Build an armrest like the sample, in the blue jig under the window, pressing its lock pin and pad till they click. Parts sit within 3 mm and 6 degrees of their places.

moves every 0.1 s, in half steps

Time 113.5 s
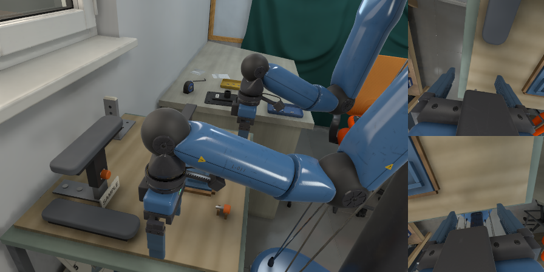C531 R538611431500600500520500598094e612578448 L488610341500600500519500598094e566572343

hold
R492496501500500502500
R476488504503500506460
R450476507505500514460
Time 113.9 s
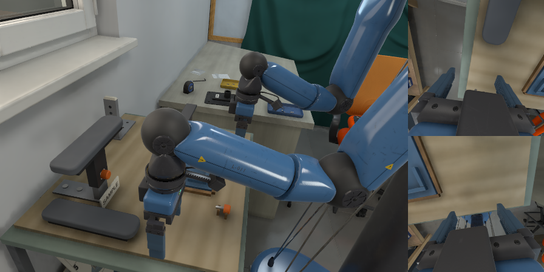C531 R534609431496600501520500598094e610577448 L488610341500600500519500598094e566572343

R425464512510500519460
R407454516512500523500
R395450517513498527500
R391450517511498529462
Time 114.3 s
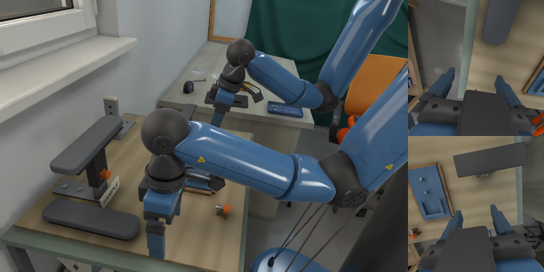C531 R512599435478597510519495598058e598575445 L488610341500600500519500598094e566572343

R389452518511500529500
R387460518511500529500
R385472516509498529500
R383486516505498530500
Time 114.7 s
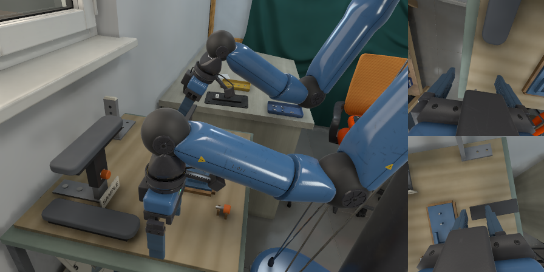C531 R487591438458589516520492598042e585571443 L488610341500600500519500598094e566572343

R383500516503498530500
R383510516501498530500
R383514516499496530500
R389514516497496528500
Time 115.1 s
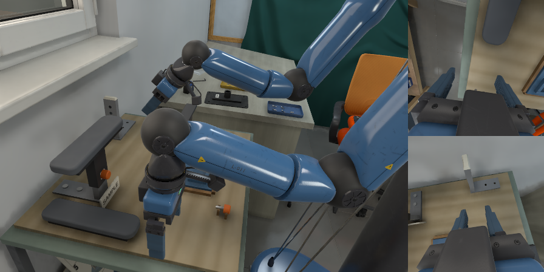C531 R460593442439578515520496598042e574566443 L488610341500600500519500598094e566572343

R397516515497498526500
R419514513498498520500
R448510507499498512500
R474506503499498506500
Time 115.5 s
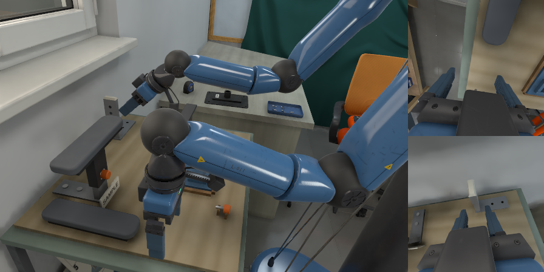C531 R444596444430570514519499598042e565560444 L488611341500600500519500598094e566572343

R492502501 L502498500
hold
hold
R498502500
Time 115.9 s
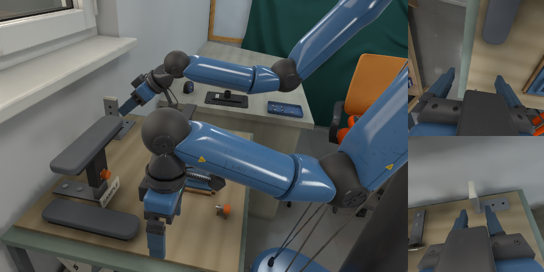C531 R444596444430570513518500598042e565560444 L488610341500600500519500598094e566572343

R482506504
R465510508
R447516512
R435520513500500502500
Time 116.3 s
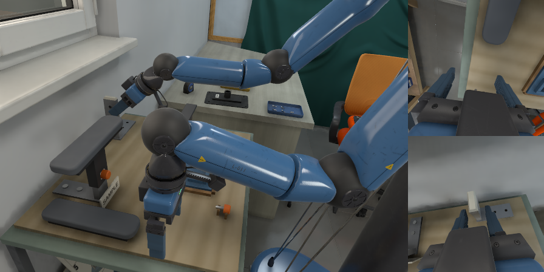C531 R434600446430570513518500598042e557554445 L488610341500600500519500598094e566572343

R441516510
R458512506
R480504504
hold
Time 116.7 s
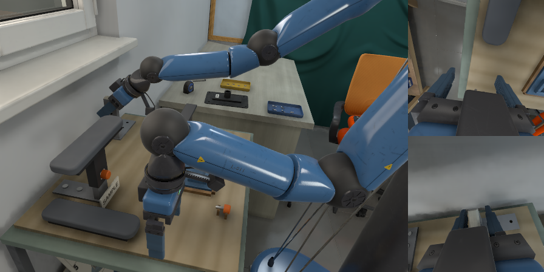C531 R426602448429569513518500598042e546541445 L488610341500600500519500598094e566572343

hold
R502498500500500500471
R500500500
R498502500
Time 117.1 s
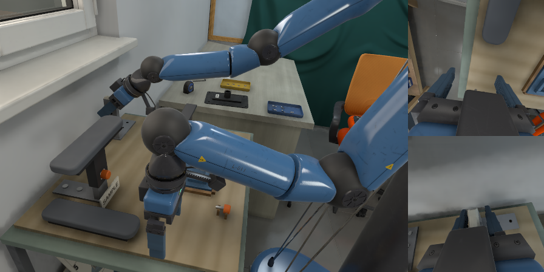C531 R427602448429569513518500598034e546541445 L488610341500600500519500598094e566572343

hold
hold
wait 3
R500498500500500500490
R500496500
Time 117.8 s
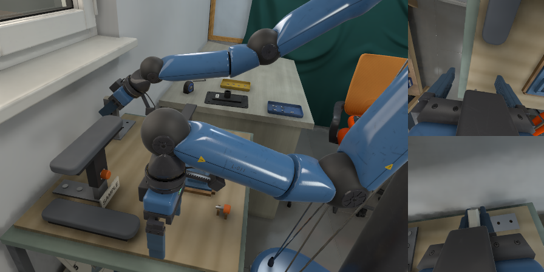C531 R427602447429569513518500598021e545541445 L488610341500600500519500598094e566572343

R502484500
R506470495500498500500
R522464480502486500500
R544464461502474500500
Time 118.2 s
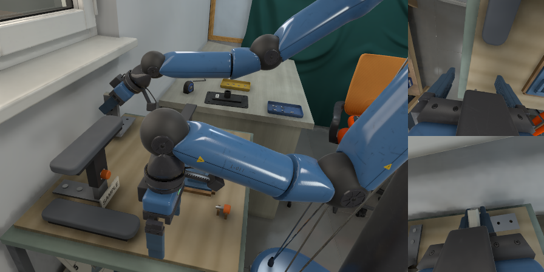C531 R428598446429570510514500599021e550546445 L488611341500600500519500598094e566572343

R567468445502462500500
R583474431502450500500
R595480424502442498500
R598482421500440498500
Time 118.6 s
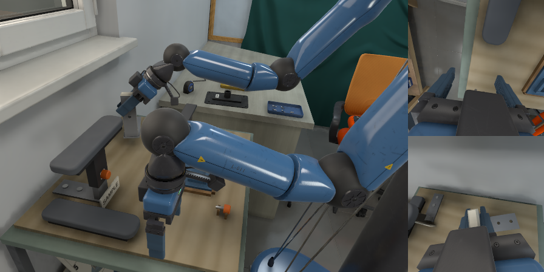C531 R446592432431571486478499598021e566561446 L488610341500600500519500598094e566572343

R598482421500440500500
R601484423500440502500
R603484425498440500500
R607484424498440500500
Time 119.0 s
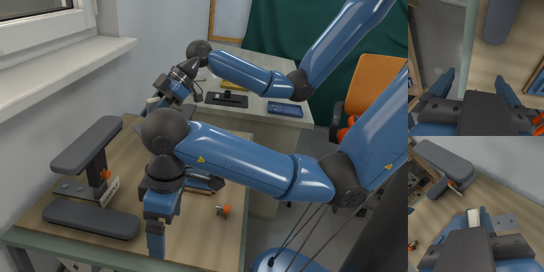C531 R469589415444571456438499578021e578569447 L488610341500600500519500598094e566572343

R607486424498438502500
R609490426498438502500
R605498431498440500500
R600508437500442500500
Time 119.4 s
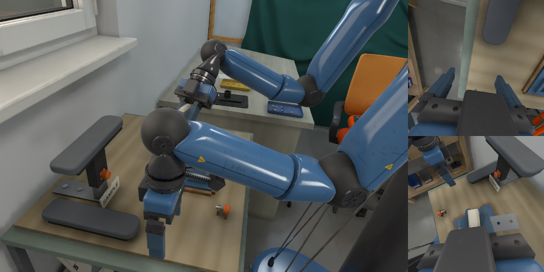C531 R493587399469569435409499542021e586572446 L488610341500600500519500598094e566572343

R577516452500456500500
R549522471500474498500
R525516487500486498500
R510506497
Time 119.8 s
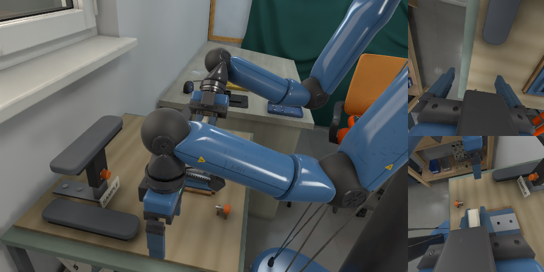C531 R505591392486569429402500520021e589573445 L488610341500600500519500598094e566572343

hold
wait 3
R500496500
hold
hold
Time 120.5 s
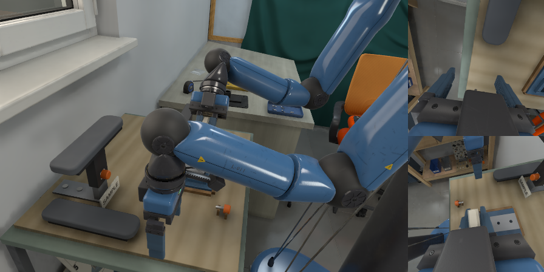C531 R505591392486569429402500520021e589573445 L488610341500600500519500598094e566572343

hold
R502504500
R502512500
R500518502
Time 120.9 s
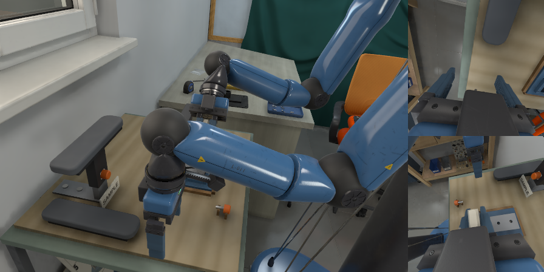C531 R505594392486569429402500520021e589573445 L488610341500600500519500598094e566572343

R500520502
R502520502
R502516502
R502508500
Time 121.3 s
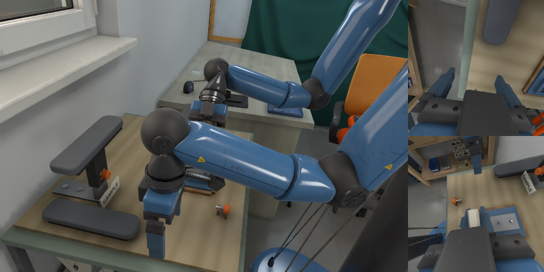C531 R505598392486569429402500520021e590573445 L488610341500600500519500598094e566572343

hold
R502500500
hold
R500502500500498500522
R500500500500500500500
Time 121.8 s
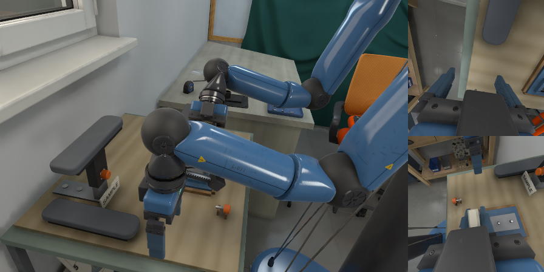C531 R505598392486569429402500519021e590573445 L488610341500600500519500598094e566572343

hold
hold
hold
R502498502
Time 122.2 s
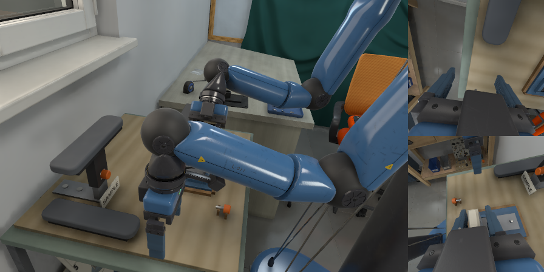C531 R505598392486569429402500520043e590573445 L488610341500600500519500598094e566572343

R503496506
R504494520
R508488535
R512482557
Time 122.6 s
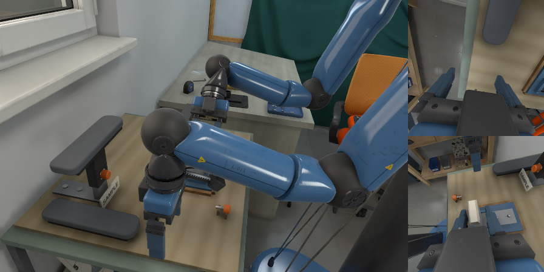C531 R506596398486569429402500520043e592574447 L488610341500600500519500598094e566572343

R514476575
R505474586
R492476591500500500522
R468478600
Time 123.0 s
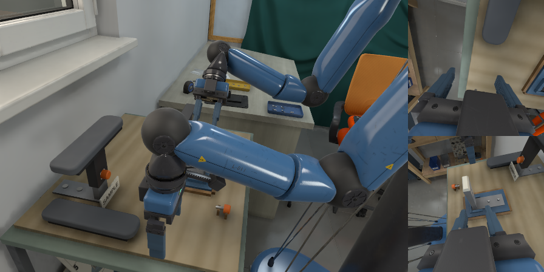C531 R505591418485569429402500520044e591574452 L489610341500600500519500598094e566572343

R451482604502498500500
R444490602
R446502594
R463512566
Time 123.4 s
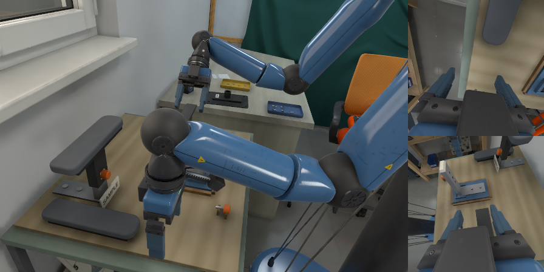C531 R493590439486569429402500519065e578568460 L488610341500600500519500598094e566572343

R480518536
R492512515
hold
hold
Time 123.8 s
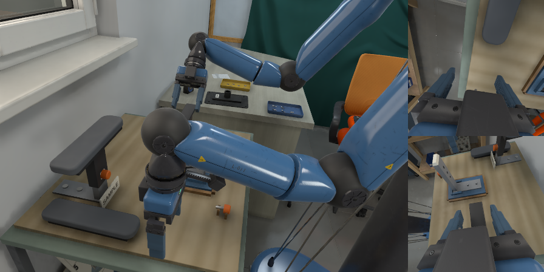C531 R492592442486570430402499519065e575566462 L488610341500600500519500598094e566572343

hold
R500502500
hold
hold
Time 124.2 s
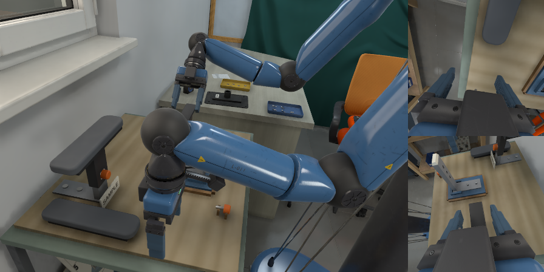C531 R492592442486570430402499519065e576566462 L488610341500600500519500598094e566572343

R500502500
hold
hold
hold
R500512502
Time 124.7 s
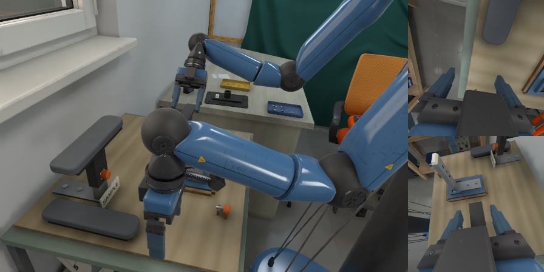C531 R492592442486570430402499519065e575566462 L488610341500600500519500598094e566572343

R502528500
R502546500500500498500
R502556500
R500548500
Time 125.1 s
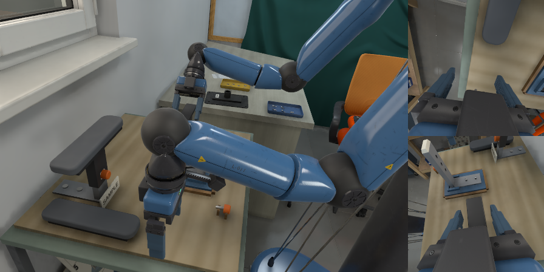C531 R492602442487570430402500519065e576567462 L488610341500600500519500598094e566572343

R500532500
R500514500
R500504500
hold
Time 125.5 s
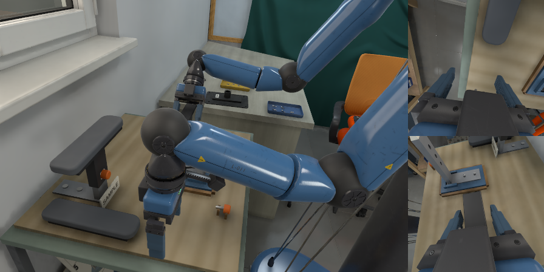C531 R492606442486570430402500519065e576567462 L488610341500600500519500598094e566572343

R500498500500500500468
R500500500
hold
hold
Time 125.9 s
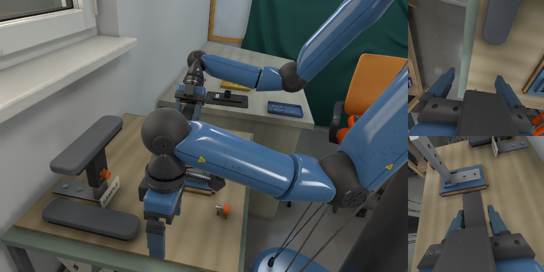C531 R492607442486570430402500519046e576567462 L488610341500600500519500598094e566572343

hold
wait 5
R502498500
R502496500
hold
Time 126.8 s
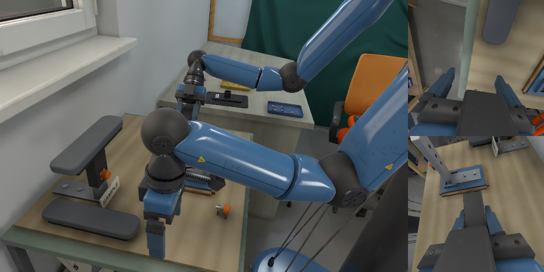C531 R492606442487570430402500519042e577567462 L488610341500600500519500598094e566572343

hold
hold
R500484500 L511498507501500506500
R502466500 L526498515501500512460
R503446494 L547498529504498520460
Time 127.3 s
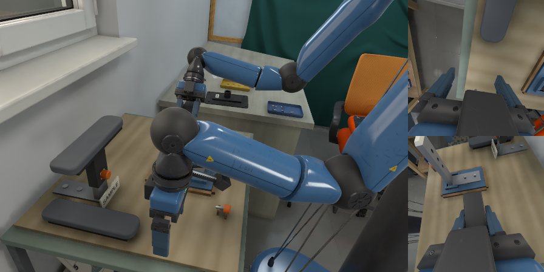C531 R492603442486570430402500519043e577567462 L491610342496600500519501598094e570574344

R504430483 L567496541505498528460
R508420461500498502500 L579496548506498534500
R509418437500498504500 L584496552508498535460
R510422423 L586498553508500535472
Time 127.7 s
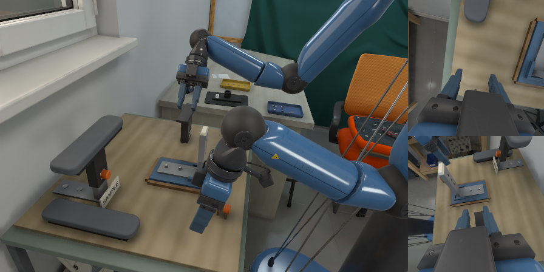C531 R493586434485570430402498519033e576567459 L507609353472596504517501598055e600578344

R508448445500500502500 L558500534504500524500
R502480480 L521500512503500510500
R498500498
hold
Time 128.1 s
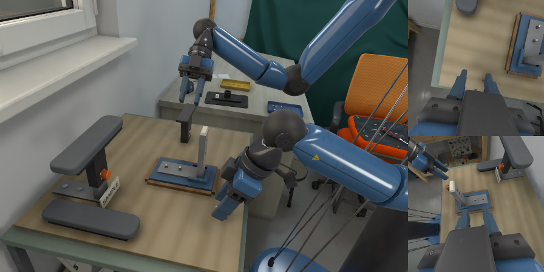C531 R494579426485570430402497519033e576567456 L515609358461592506517501598042e614576341

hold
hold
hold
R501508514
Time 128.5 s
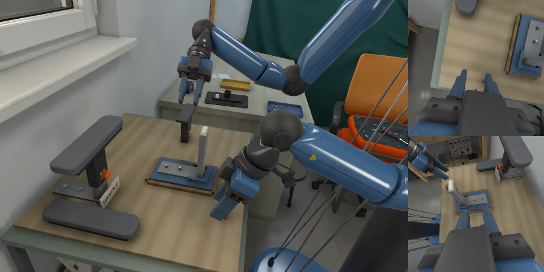C531 R494579427485570430402498519033e576567456 L515609358461592506517501598042e614576341

R495520533500500498532
R490536555
R487550570498502498500
R492546557
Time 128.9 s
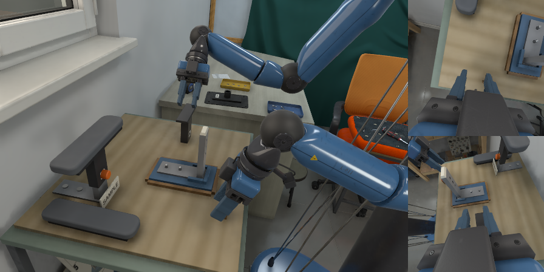C531 R492587438486569430402499519035e576566460 L515609358461592506517501598042e614576341

R497534532500502498500
R501518512
hold
hold
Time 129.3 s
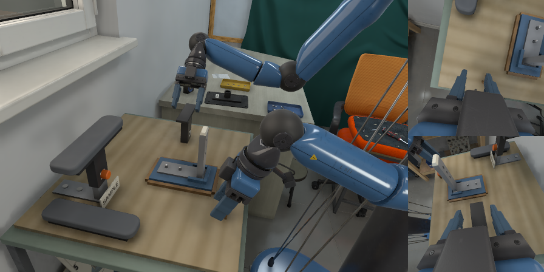C531 R492592442486569429402500520065e576566462 L515609358461592506517501598042e614576341

hold
hold
hold
hold
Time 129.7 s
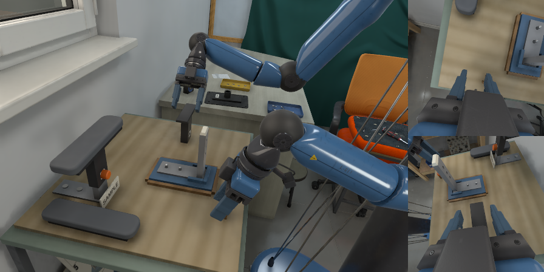C531 R492592442486569430402500520065e576566462 L515609358461592506517501598042e614576341

R500512500
R500528500
R500544500
R498556502
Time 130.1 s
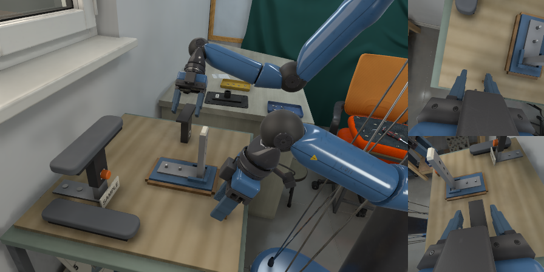C531 R492598442486569429402500520065e576567462 L515609358461592506517501598042e614576341

R498550502
R500532500
R500516500
hold
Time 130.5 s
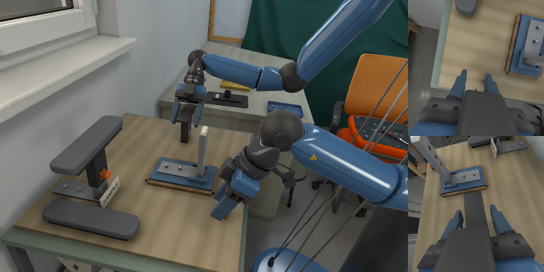C531 R491606442486569429402500520065e577567462 L515609358461592506517501598042e614576341

hold
R500498500502500500468
R500500500
hold
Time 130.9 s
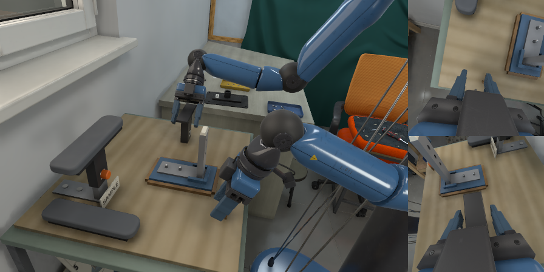C531 R491606442486570430402500520065e577567462 L515609358461592506517501598042e614576341

hold
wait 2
R502500500
hold
hold
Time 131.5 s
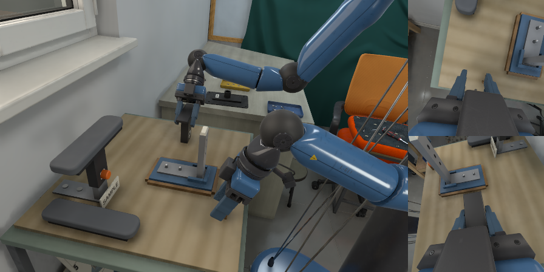C531 R491606442485570430402500520042e577567462 L515609358461592506517501598042e614576341

R502484500 L515496506503500506500
R502466498 L532496517503500512500
R501444494 L553502529504502520500
R504430483500500502500 L564510535507502525500
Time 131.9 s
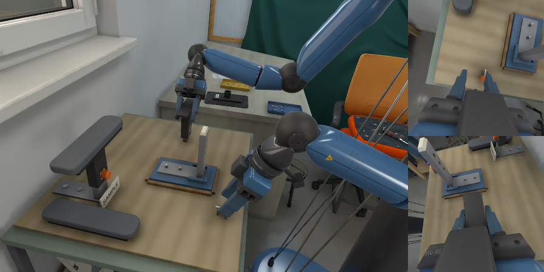C531 R491599442486570430402500520042e577567461 L521610362453588508518500598042e625573337

R508420459 L547518529506502519500
R509418435500498502500 L522524518503502512500
R508422423500498504500 L505518508501502506500
R510426419
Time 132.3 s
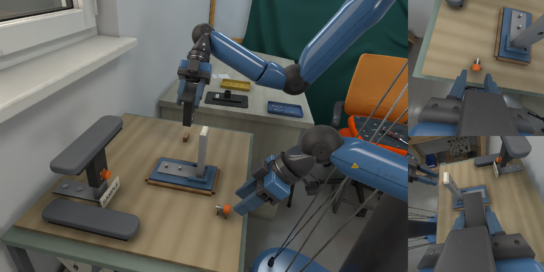C531 R494581429484571431402497520042e577567457 L528613366444582511519500598042e634569328

R511428416498498502500
R515428416498498504500 L502500502
R521430411
R525438409
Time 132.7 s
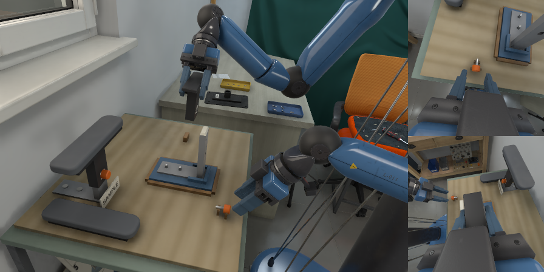C531 R497566410483570431402495519042e575567450 L528614366444582511519500598042e634569328

R529458410498500496500
R531482416497500494500
R526502441497500494500
R517512468
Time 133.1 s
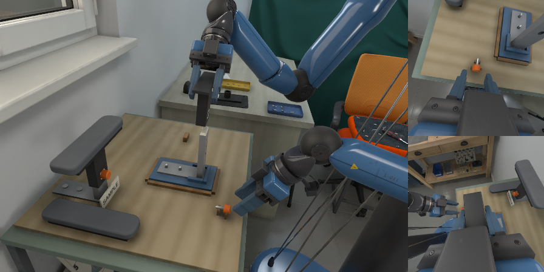C531 R504561393485570430402499520042e576567443 L528614366444582511519500598042e634569328

R509510489500500498500
R504504500
hold
hold
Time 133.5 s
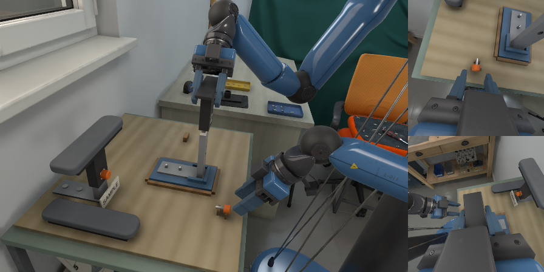C531 R505562391486570430402500520042e577568443 L528614366444582511519500598042e634569328

hold
hold
R500510500 L496506500
R498520500 L492514501
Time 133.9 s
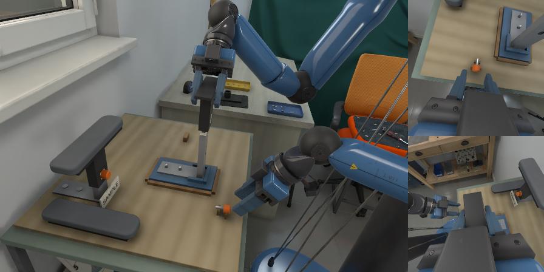C531 R505563391486570430402500520042e578568443 L527614366444582511519500598042e633569328

R498528500 L488518503
R500536500 L486520503
R500556500 L488520501
R500574500 L492516501502498500471
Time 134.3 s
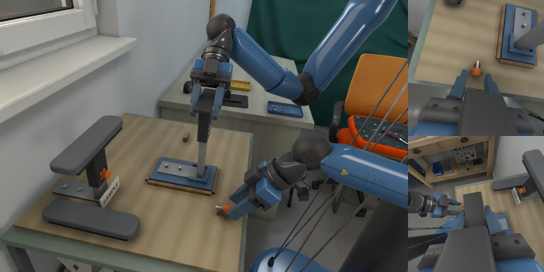C531 R504573391486570430402500520042e582570444 L525619367444582511519500598042e631570330

R502578500 L494508501
R502572500 L498504500500500500500
R500554500
R500532500
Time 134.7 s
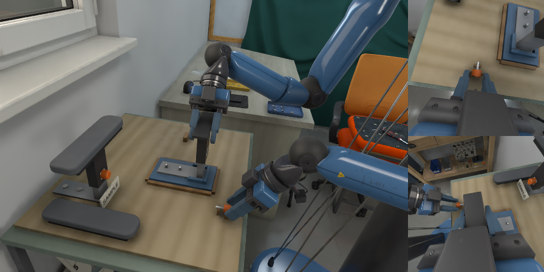C531 R504588391486570430402500520042e587572445 L524620367444582511519500598025e631570331

R500516500
hold
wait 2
L500500500500500500490
hold
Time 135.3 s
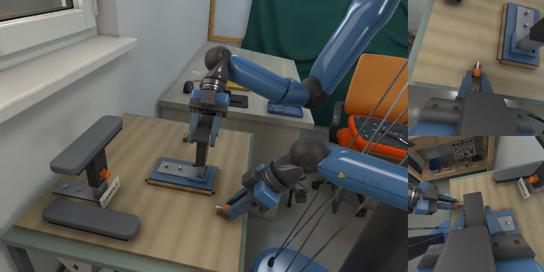C531 R504590391485570430402499520042e588572445 L524620367444582511519500598020e631570331

hold
hold
R500502500500500500523 L500486500
R500500500 L502470502
L502456520
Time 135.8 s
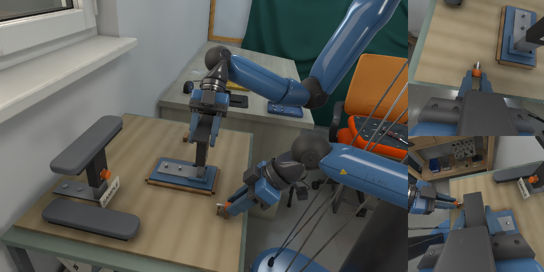C531 R504590391485570430402499520042e588572445 L524617367444582511519500598020e631570330

L499448544500502500500
R500496500 L497450571
R500492500 L495458591502502500500
R500478500 L492466593
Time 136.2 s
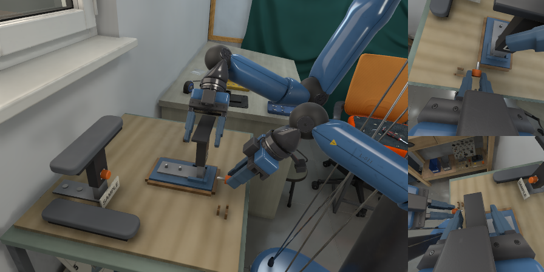C531 R504589391485570430402499520065e588572445 L524606382444582512520499598020e619574328

R500462500 L487474584
R500438500 L484484558
R502418498500498500500 L483490532498500500500
R503402490496492502500 L491494513
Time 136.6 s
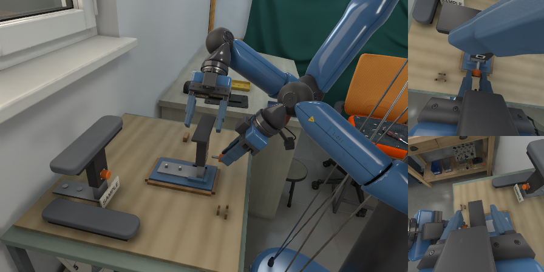C531 R504576391485570430402499519065e583571444 L520602395444582511520500598020e607577334

R504400483494488503500
R503420486494490503500
R503448490496492502500
R502476496 L500500500
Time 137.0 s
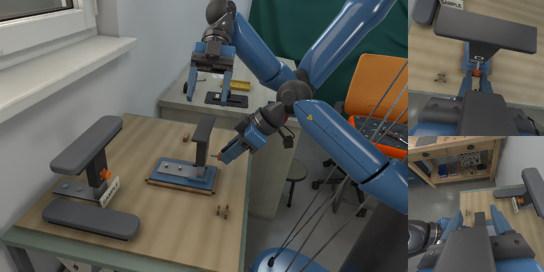C531 R505559388489567427401498512065e575566442 L520602395444582511520500598020e607577335

R500492498498498500500
hold
hold
L494500501500498500500
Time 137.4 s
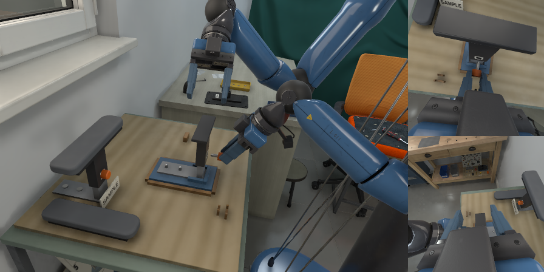C531 R505558388490566426401498512065e574566442 L520602395444582511520500598020e607577335

L488500503500496500500
L484500504
L480500504
L480500504
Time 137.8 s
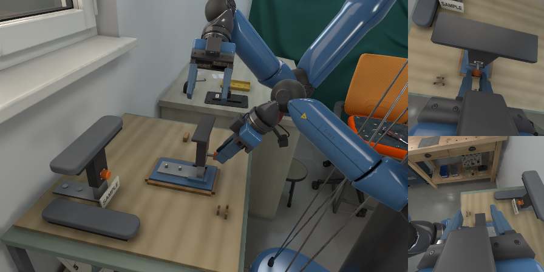C531 R505558388490566426401498512065e574566442 L516602396444582510518500598020e604577337

L482500504
L480500504
L479500506
L479500506
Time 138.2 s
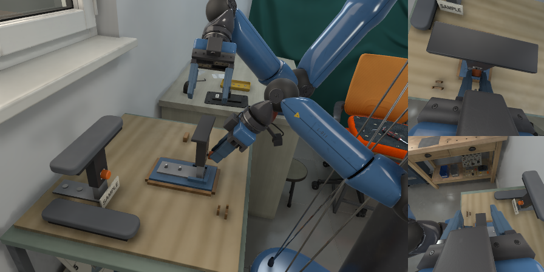C531 R505557388490567426401497512065e574566442 L514602397445583510518500598020e602578340

L477500506
L479500506
L488502505
L498500502
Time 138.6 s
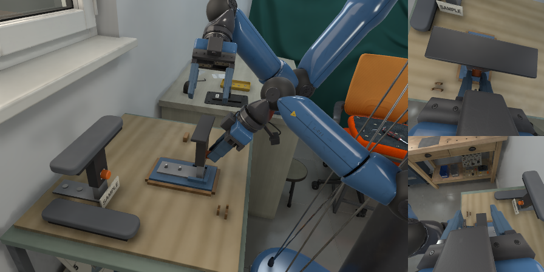C531 R506557388490566426401497512065e574566442 L512602397445583510518500598020e601578341

L508500499
L510500499
hold
hold
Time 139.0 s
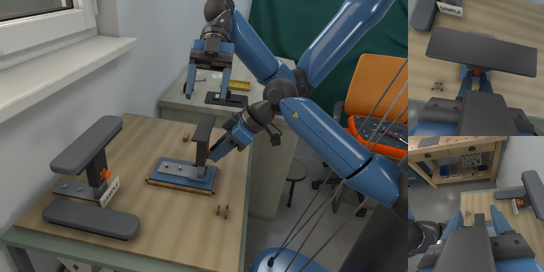C531 R504558388490566426401498512065e574566442 L513602397444582510518500598020e602578339

R509502511500502500500 L502500500500500500522
R513506527498506498500 L496500500
R525510550496510498500
R539514568496512498500 L500498500
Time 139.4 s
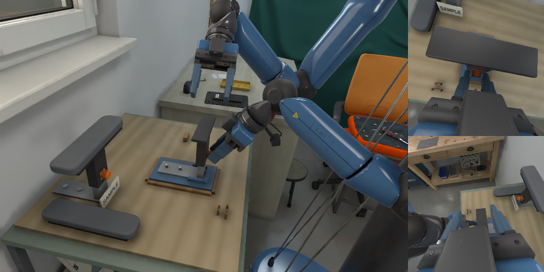C531 R508559394487565425401499516065e579569445 L512602397444582510518500598037e602578340

R546516578494514497500 L504498500
R546514574494514497500 L508498499
R534510553498510498500 L522496496
R519506532498506498500 L533494488
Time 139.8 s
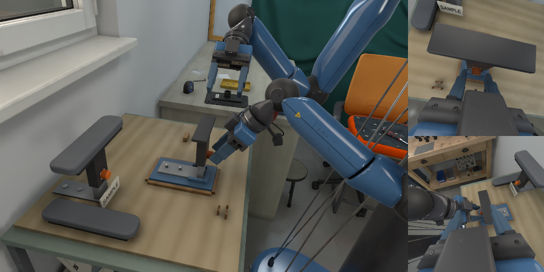C531 R517562409481563425403501526065e592574451 L515602397444582510518500598042e603577338

R509504513 L533498472500502498500
R502502502 L525502455500504496537
L496508428499506494500
L464514407497508494500
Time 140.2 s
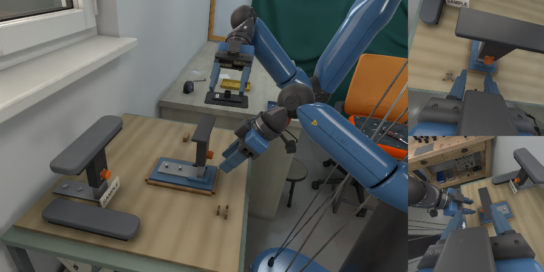C531 R518563411480562424404502527065e593574451 L519602386447584512521500598042e611576333

L438516410497506494500
L419516422498504496500
L401514434498502496500
L391512443499500494500
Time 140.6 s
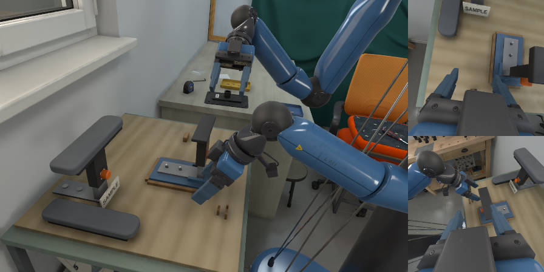C531 R518563411480562424404502527065e593574451 L502606368450586513525500597079e606577342

L389510453499498494500
L386508464497496492500
L384506470495496490500
L385506474495496490500
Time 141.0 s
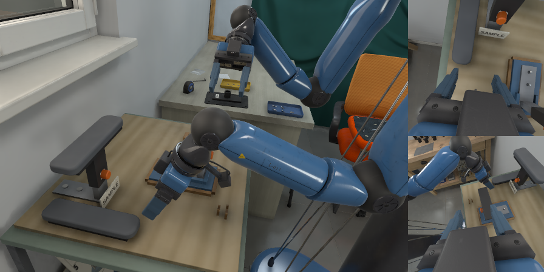C531 R518563411480563425404502527065e593574451 L477608359456589511523499597079e580576346

L389510477497496490500
L399514480497498492500
L426516488497498494500
L455516495
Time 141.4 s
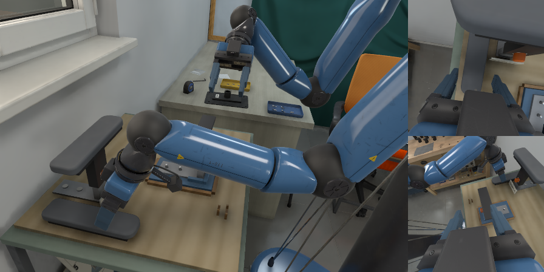C531 R518563411480563425404502527065e593574451 L456612354462592509521500598079e558569346

L480508500
L496500500
L502498502500500500500
hold
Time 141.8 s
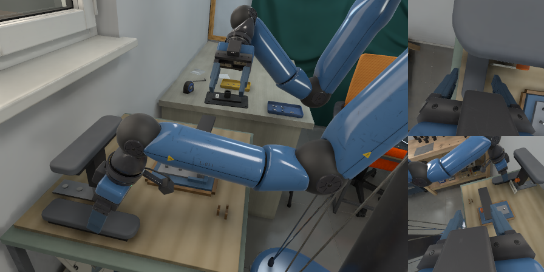C531 R518563411480563424404502527065e593574451 L454613354462592508521500598079e556568346

L498502500
L492516501
L486532503
L485538506
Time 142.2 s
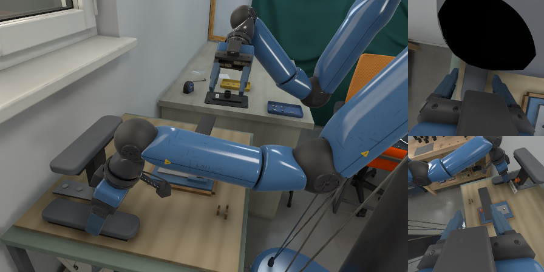C531 R518563411480563424404502527065e593574451 L452617355462592508521500598079e554567346

L485536506
L490520503
hold
L502500500
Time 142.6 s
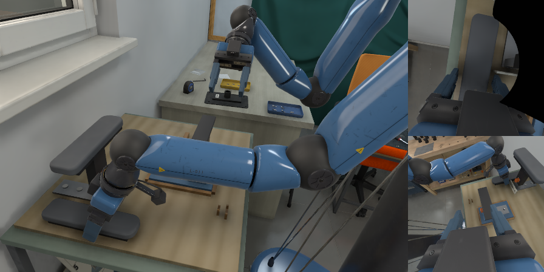C531 R518563411480563424404502527065e593574451 L450622355462592508521500598079e552566346

L502500500500500500468
hold
L500500500
hold
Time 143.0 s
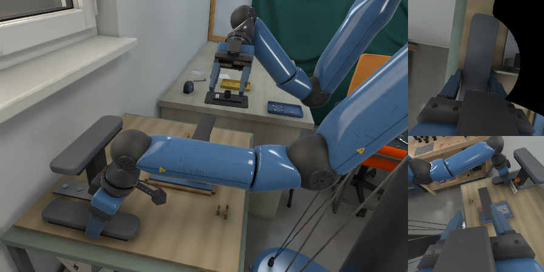C531 R518563411480563424404502527065e593574451 L450622355462592508521500598058e552566346

hold
hold
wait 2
L502482496500498502500
L507460491504490500500
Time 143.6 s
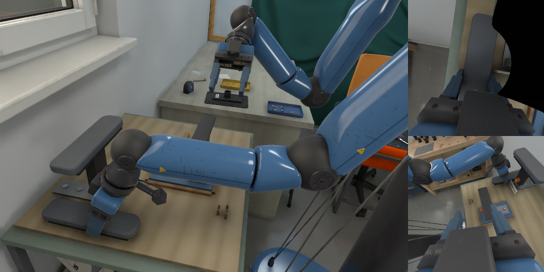C531 R518563411480563424404502527065e593574451 L450621355461592508520500598057e553566346

L526440475511470493500
L540430464518454484500
L533440470518460482500
L520458482514474482500
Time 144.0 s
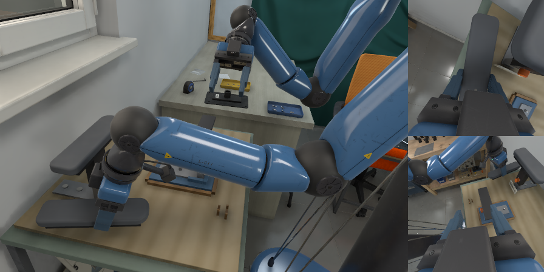C531 R518563411480562424404502527065e593574451 L457608349468594509493488599057e554567344

L507478493507488489500
hold
hold
hold
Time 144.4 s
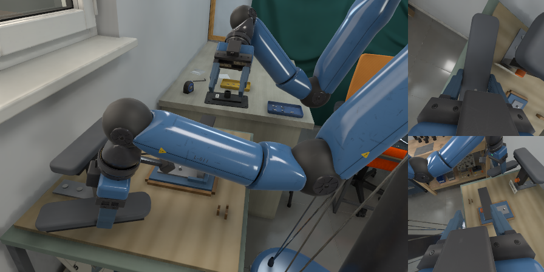C531 R518563411480563424404502527065e593574451 L458605348472595511487485598057e552566343

hold
B493498500
B481494500
B468490500
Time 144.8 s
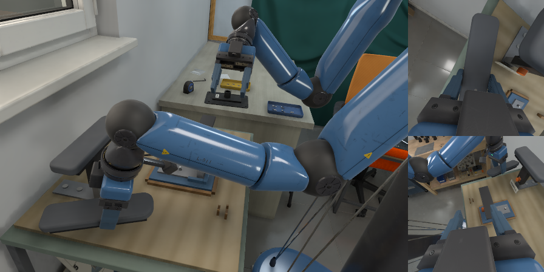C531 R520563411481563425404503527065e597574452 L460606348473596511487485598057e556566344

B458487501
B450484501
B445482501
B444482501
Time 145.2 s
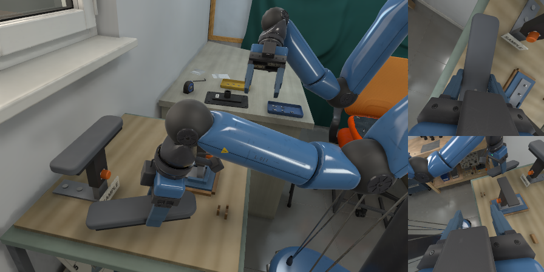C531 R545562414481562424404502526065e619574454 L484605351472595510487485598057e579566346

B446484500
B452486500
B461488501
B472491501
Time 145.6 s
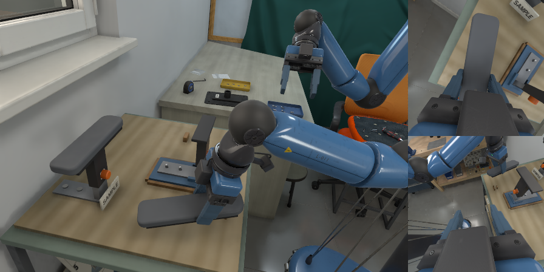C531 R567562416480562424404502526065e642574456 L507605353471595510487485598057e601566348

B484495500
hold
hold
hold
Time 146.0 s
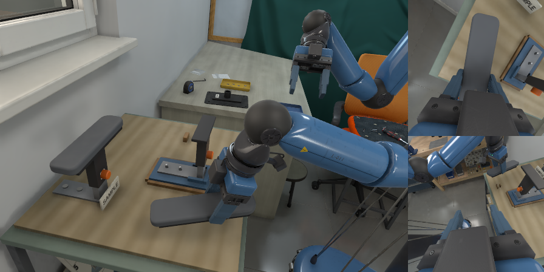C531 R571562416480562424404502526065e646574457 L511605353472595510487485598057e606566349

hold
hold
hold
hold
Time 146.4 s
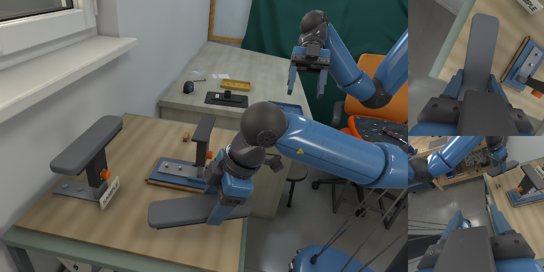C531 R571563416481563424403502526065e646574457 L511605353472595510487485598057e605566349

hold
hold
L501488508498492500500
L508468519498482502500
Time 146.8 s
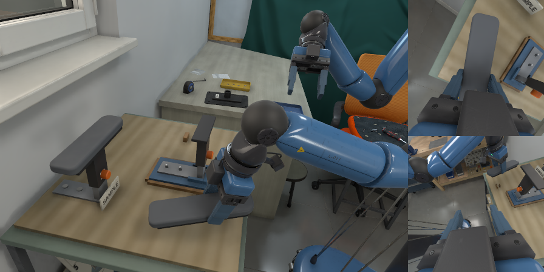C531 R570563416481563424404502526065e646574457 L511604354472595509484486598057e606566349

L516442535496466504500
L521420550492452505500
L523408562492446505500
L517408569495442507500
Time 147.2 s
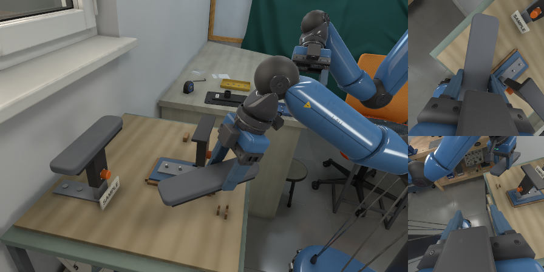C531 R571563416481563424404502526065e646574457 L515588364467594495453489588057e606566356

L506418576495438509500
L495430587495436509500
L484450598495438507500
L477472605494442505500
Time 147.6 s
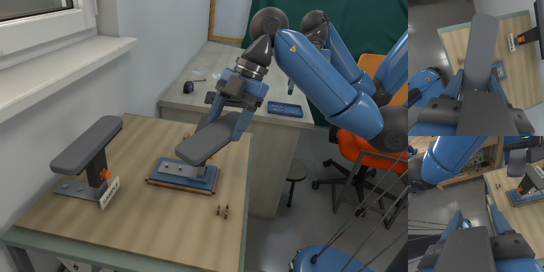C531 R571563416481563424404502526065e646574457 L514573383470592475418488556057e597557371

L474492601494448505500
L477504591496452502500
L483514564498464502500
L488520535498480502500
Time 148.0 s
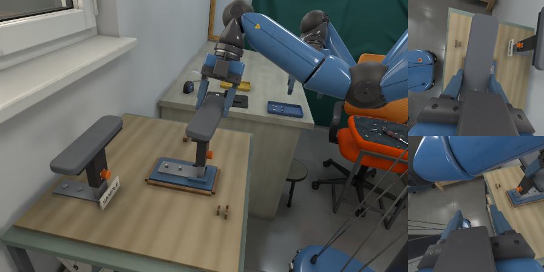C531 R571563417481562424404502526065e646574457 L509574402480590462404489524057e587542386

L493516513500492500500
hold
hold
L502500500500500500500
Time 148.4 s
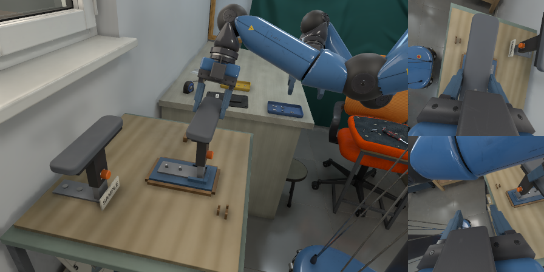C531 R571563416481563424404502526065e646574457 L508576404481590461403489520057e586539387

hold
hold
L500504500
L502512498
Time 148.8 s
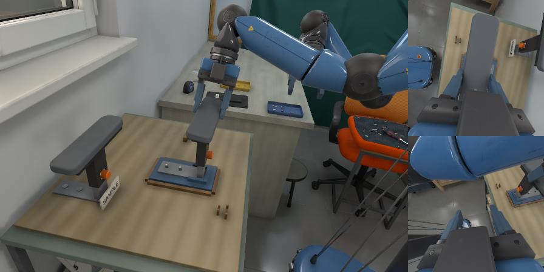C531 R571563416481562424404502526065e646574457 L508577404481590461403489520057e586539387

L502512496
L499506494
L495500494
L494500497500500498500
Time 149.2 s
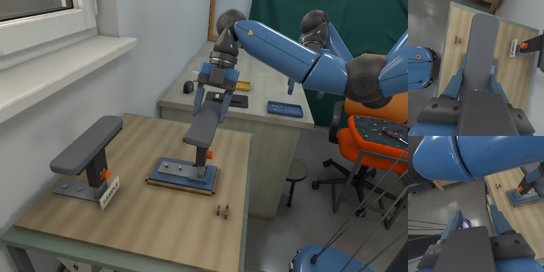C531 R571563416481563424404502526065e646574457 L507579403482590461403489520057e586540387

L494500499501500490500
L496502498500500482500
L498504498500500484500
L502506502501500492500
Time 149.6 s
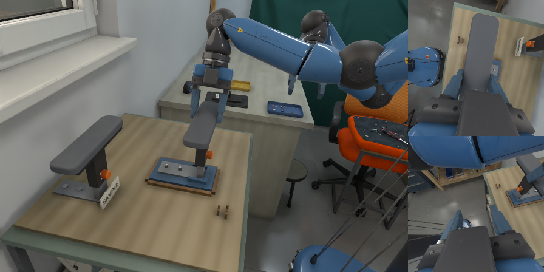C531 R571563416481562424404502526065e646574457 L506580403491592462402499520057e581533387

L504512502502500498500
L504520502
L504528502504502498500
L504538502506502497500
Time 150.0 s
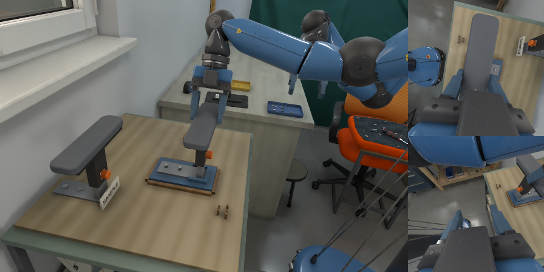C531 R571562416481562424403502526065e646574457 L507581403491592462402499520057e581532388

L502538502
hold
L502528500504500496500
L502518500502498496500
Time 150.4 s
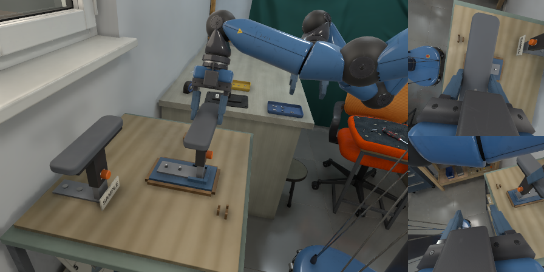C531 R572562416481563424404502526065e646574457 L507581403491592462402499520057e581532387

L502506502500498498500
L504494502
L504492500500500498500
hold
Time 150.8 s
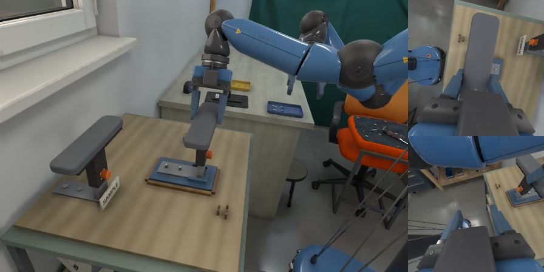C531 R570563416481563424404502526065e646574457 L507581404492592462402500520057e581533388

L504492500498500500500
hold
hold
L500498502498500500522
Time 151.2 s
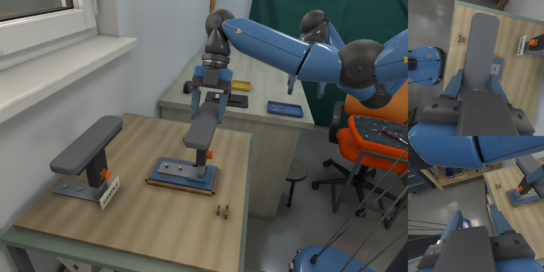C531 R571563416481563424404502526065e646574457 L507580404492592462402500520057e582533388

L500502500500500500500
hold
hold
L500496500
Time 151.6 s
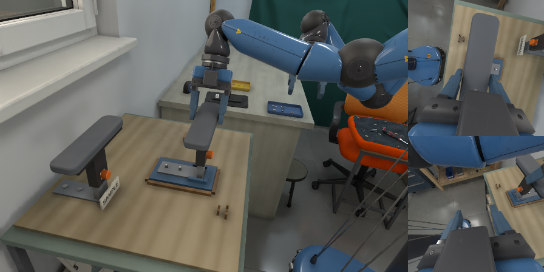C531 R571563416481563424404502526065e646574457 L507581404492592462402499520070e581533387

L500492502
L502484500
L502472500
L498454500
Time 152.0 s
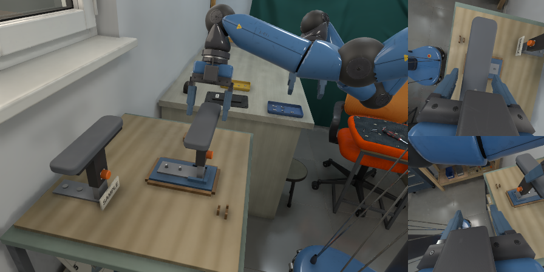C531 R571563416481562424404502526065e646574457 L507577404492592462402500520079e581532388

L494438505502500500500
L483432512506500497500
L474434517508500497500
L475450515506500499500
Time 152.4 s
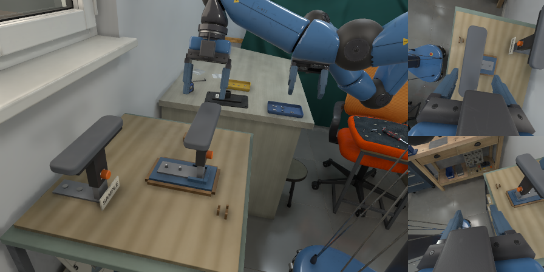C531 R571563416481562424404502526065e646574457 L503562406493594466402500520079e576522389

L485470510504500500500
L492486505
L498496500502500500500
hold
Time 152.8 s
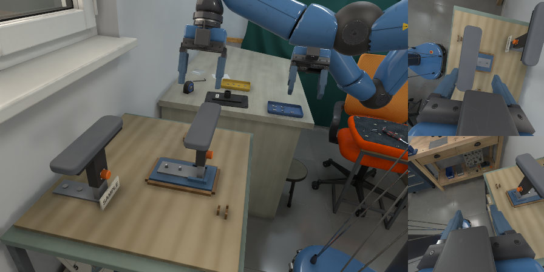C531 R571563416481562424404502526065e646574457 L501559407493594468402500520079e574517390

hold
hold
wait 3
L500498500
hold
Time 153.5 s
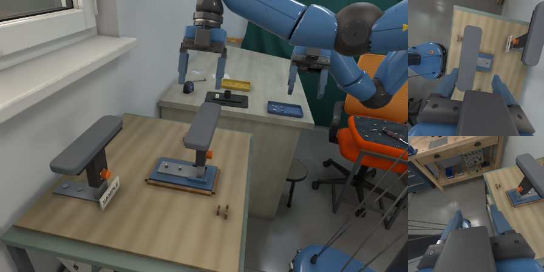C531 R571563416481562424404502526065e646574457 L501559407493594468402500520079e574517390

hold
hold
hold
hold
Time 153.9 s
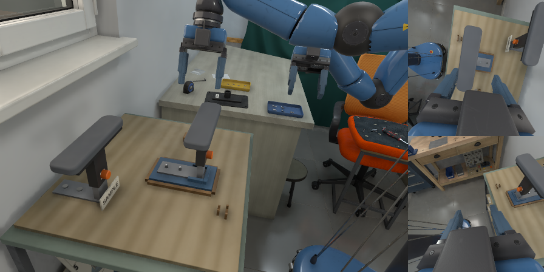C531 R571563416481563424404502526065e646574457 L501559407493594468402500520079e574517390

hold
hold
hold
hold
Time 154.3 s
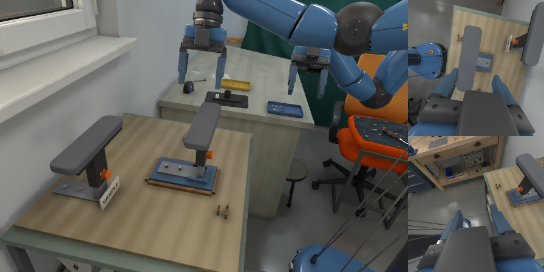C531 R571563416481563424404502526065e646574457 L501559407493594468402500520079e574517390

done
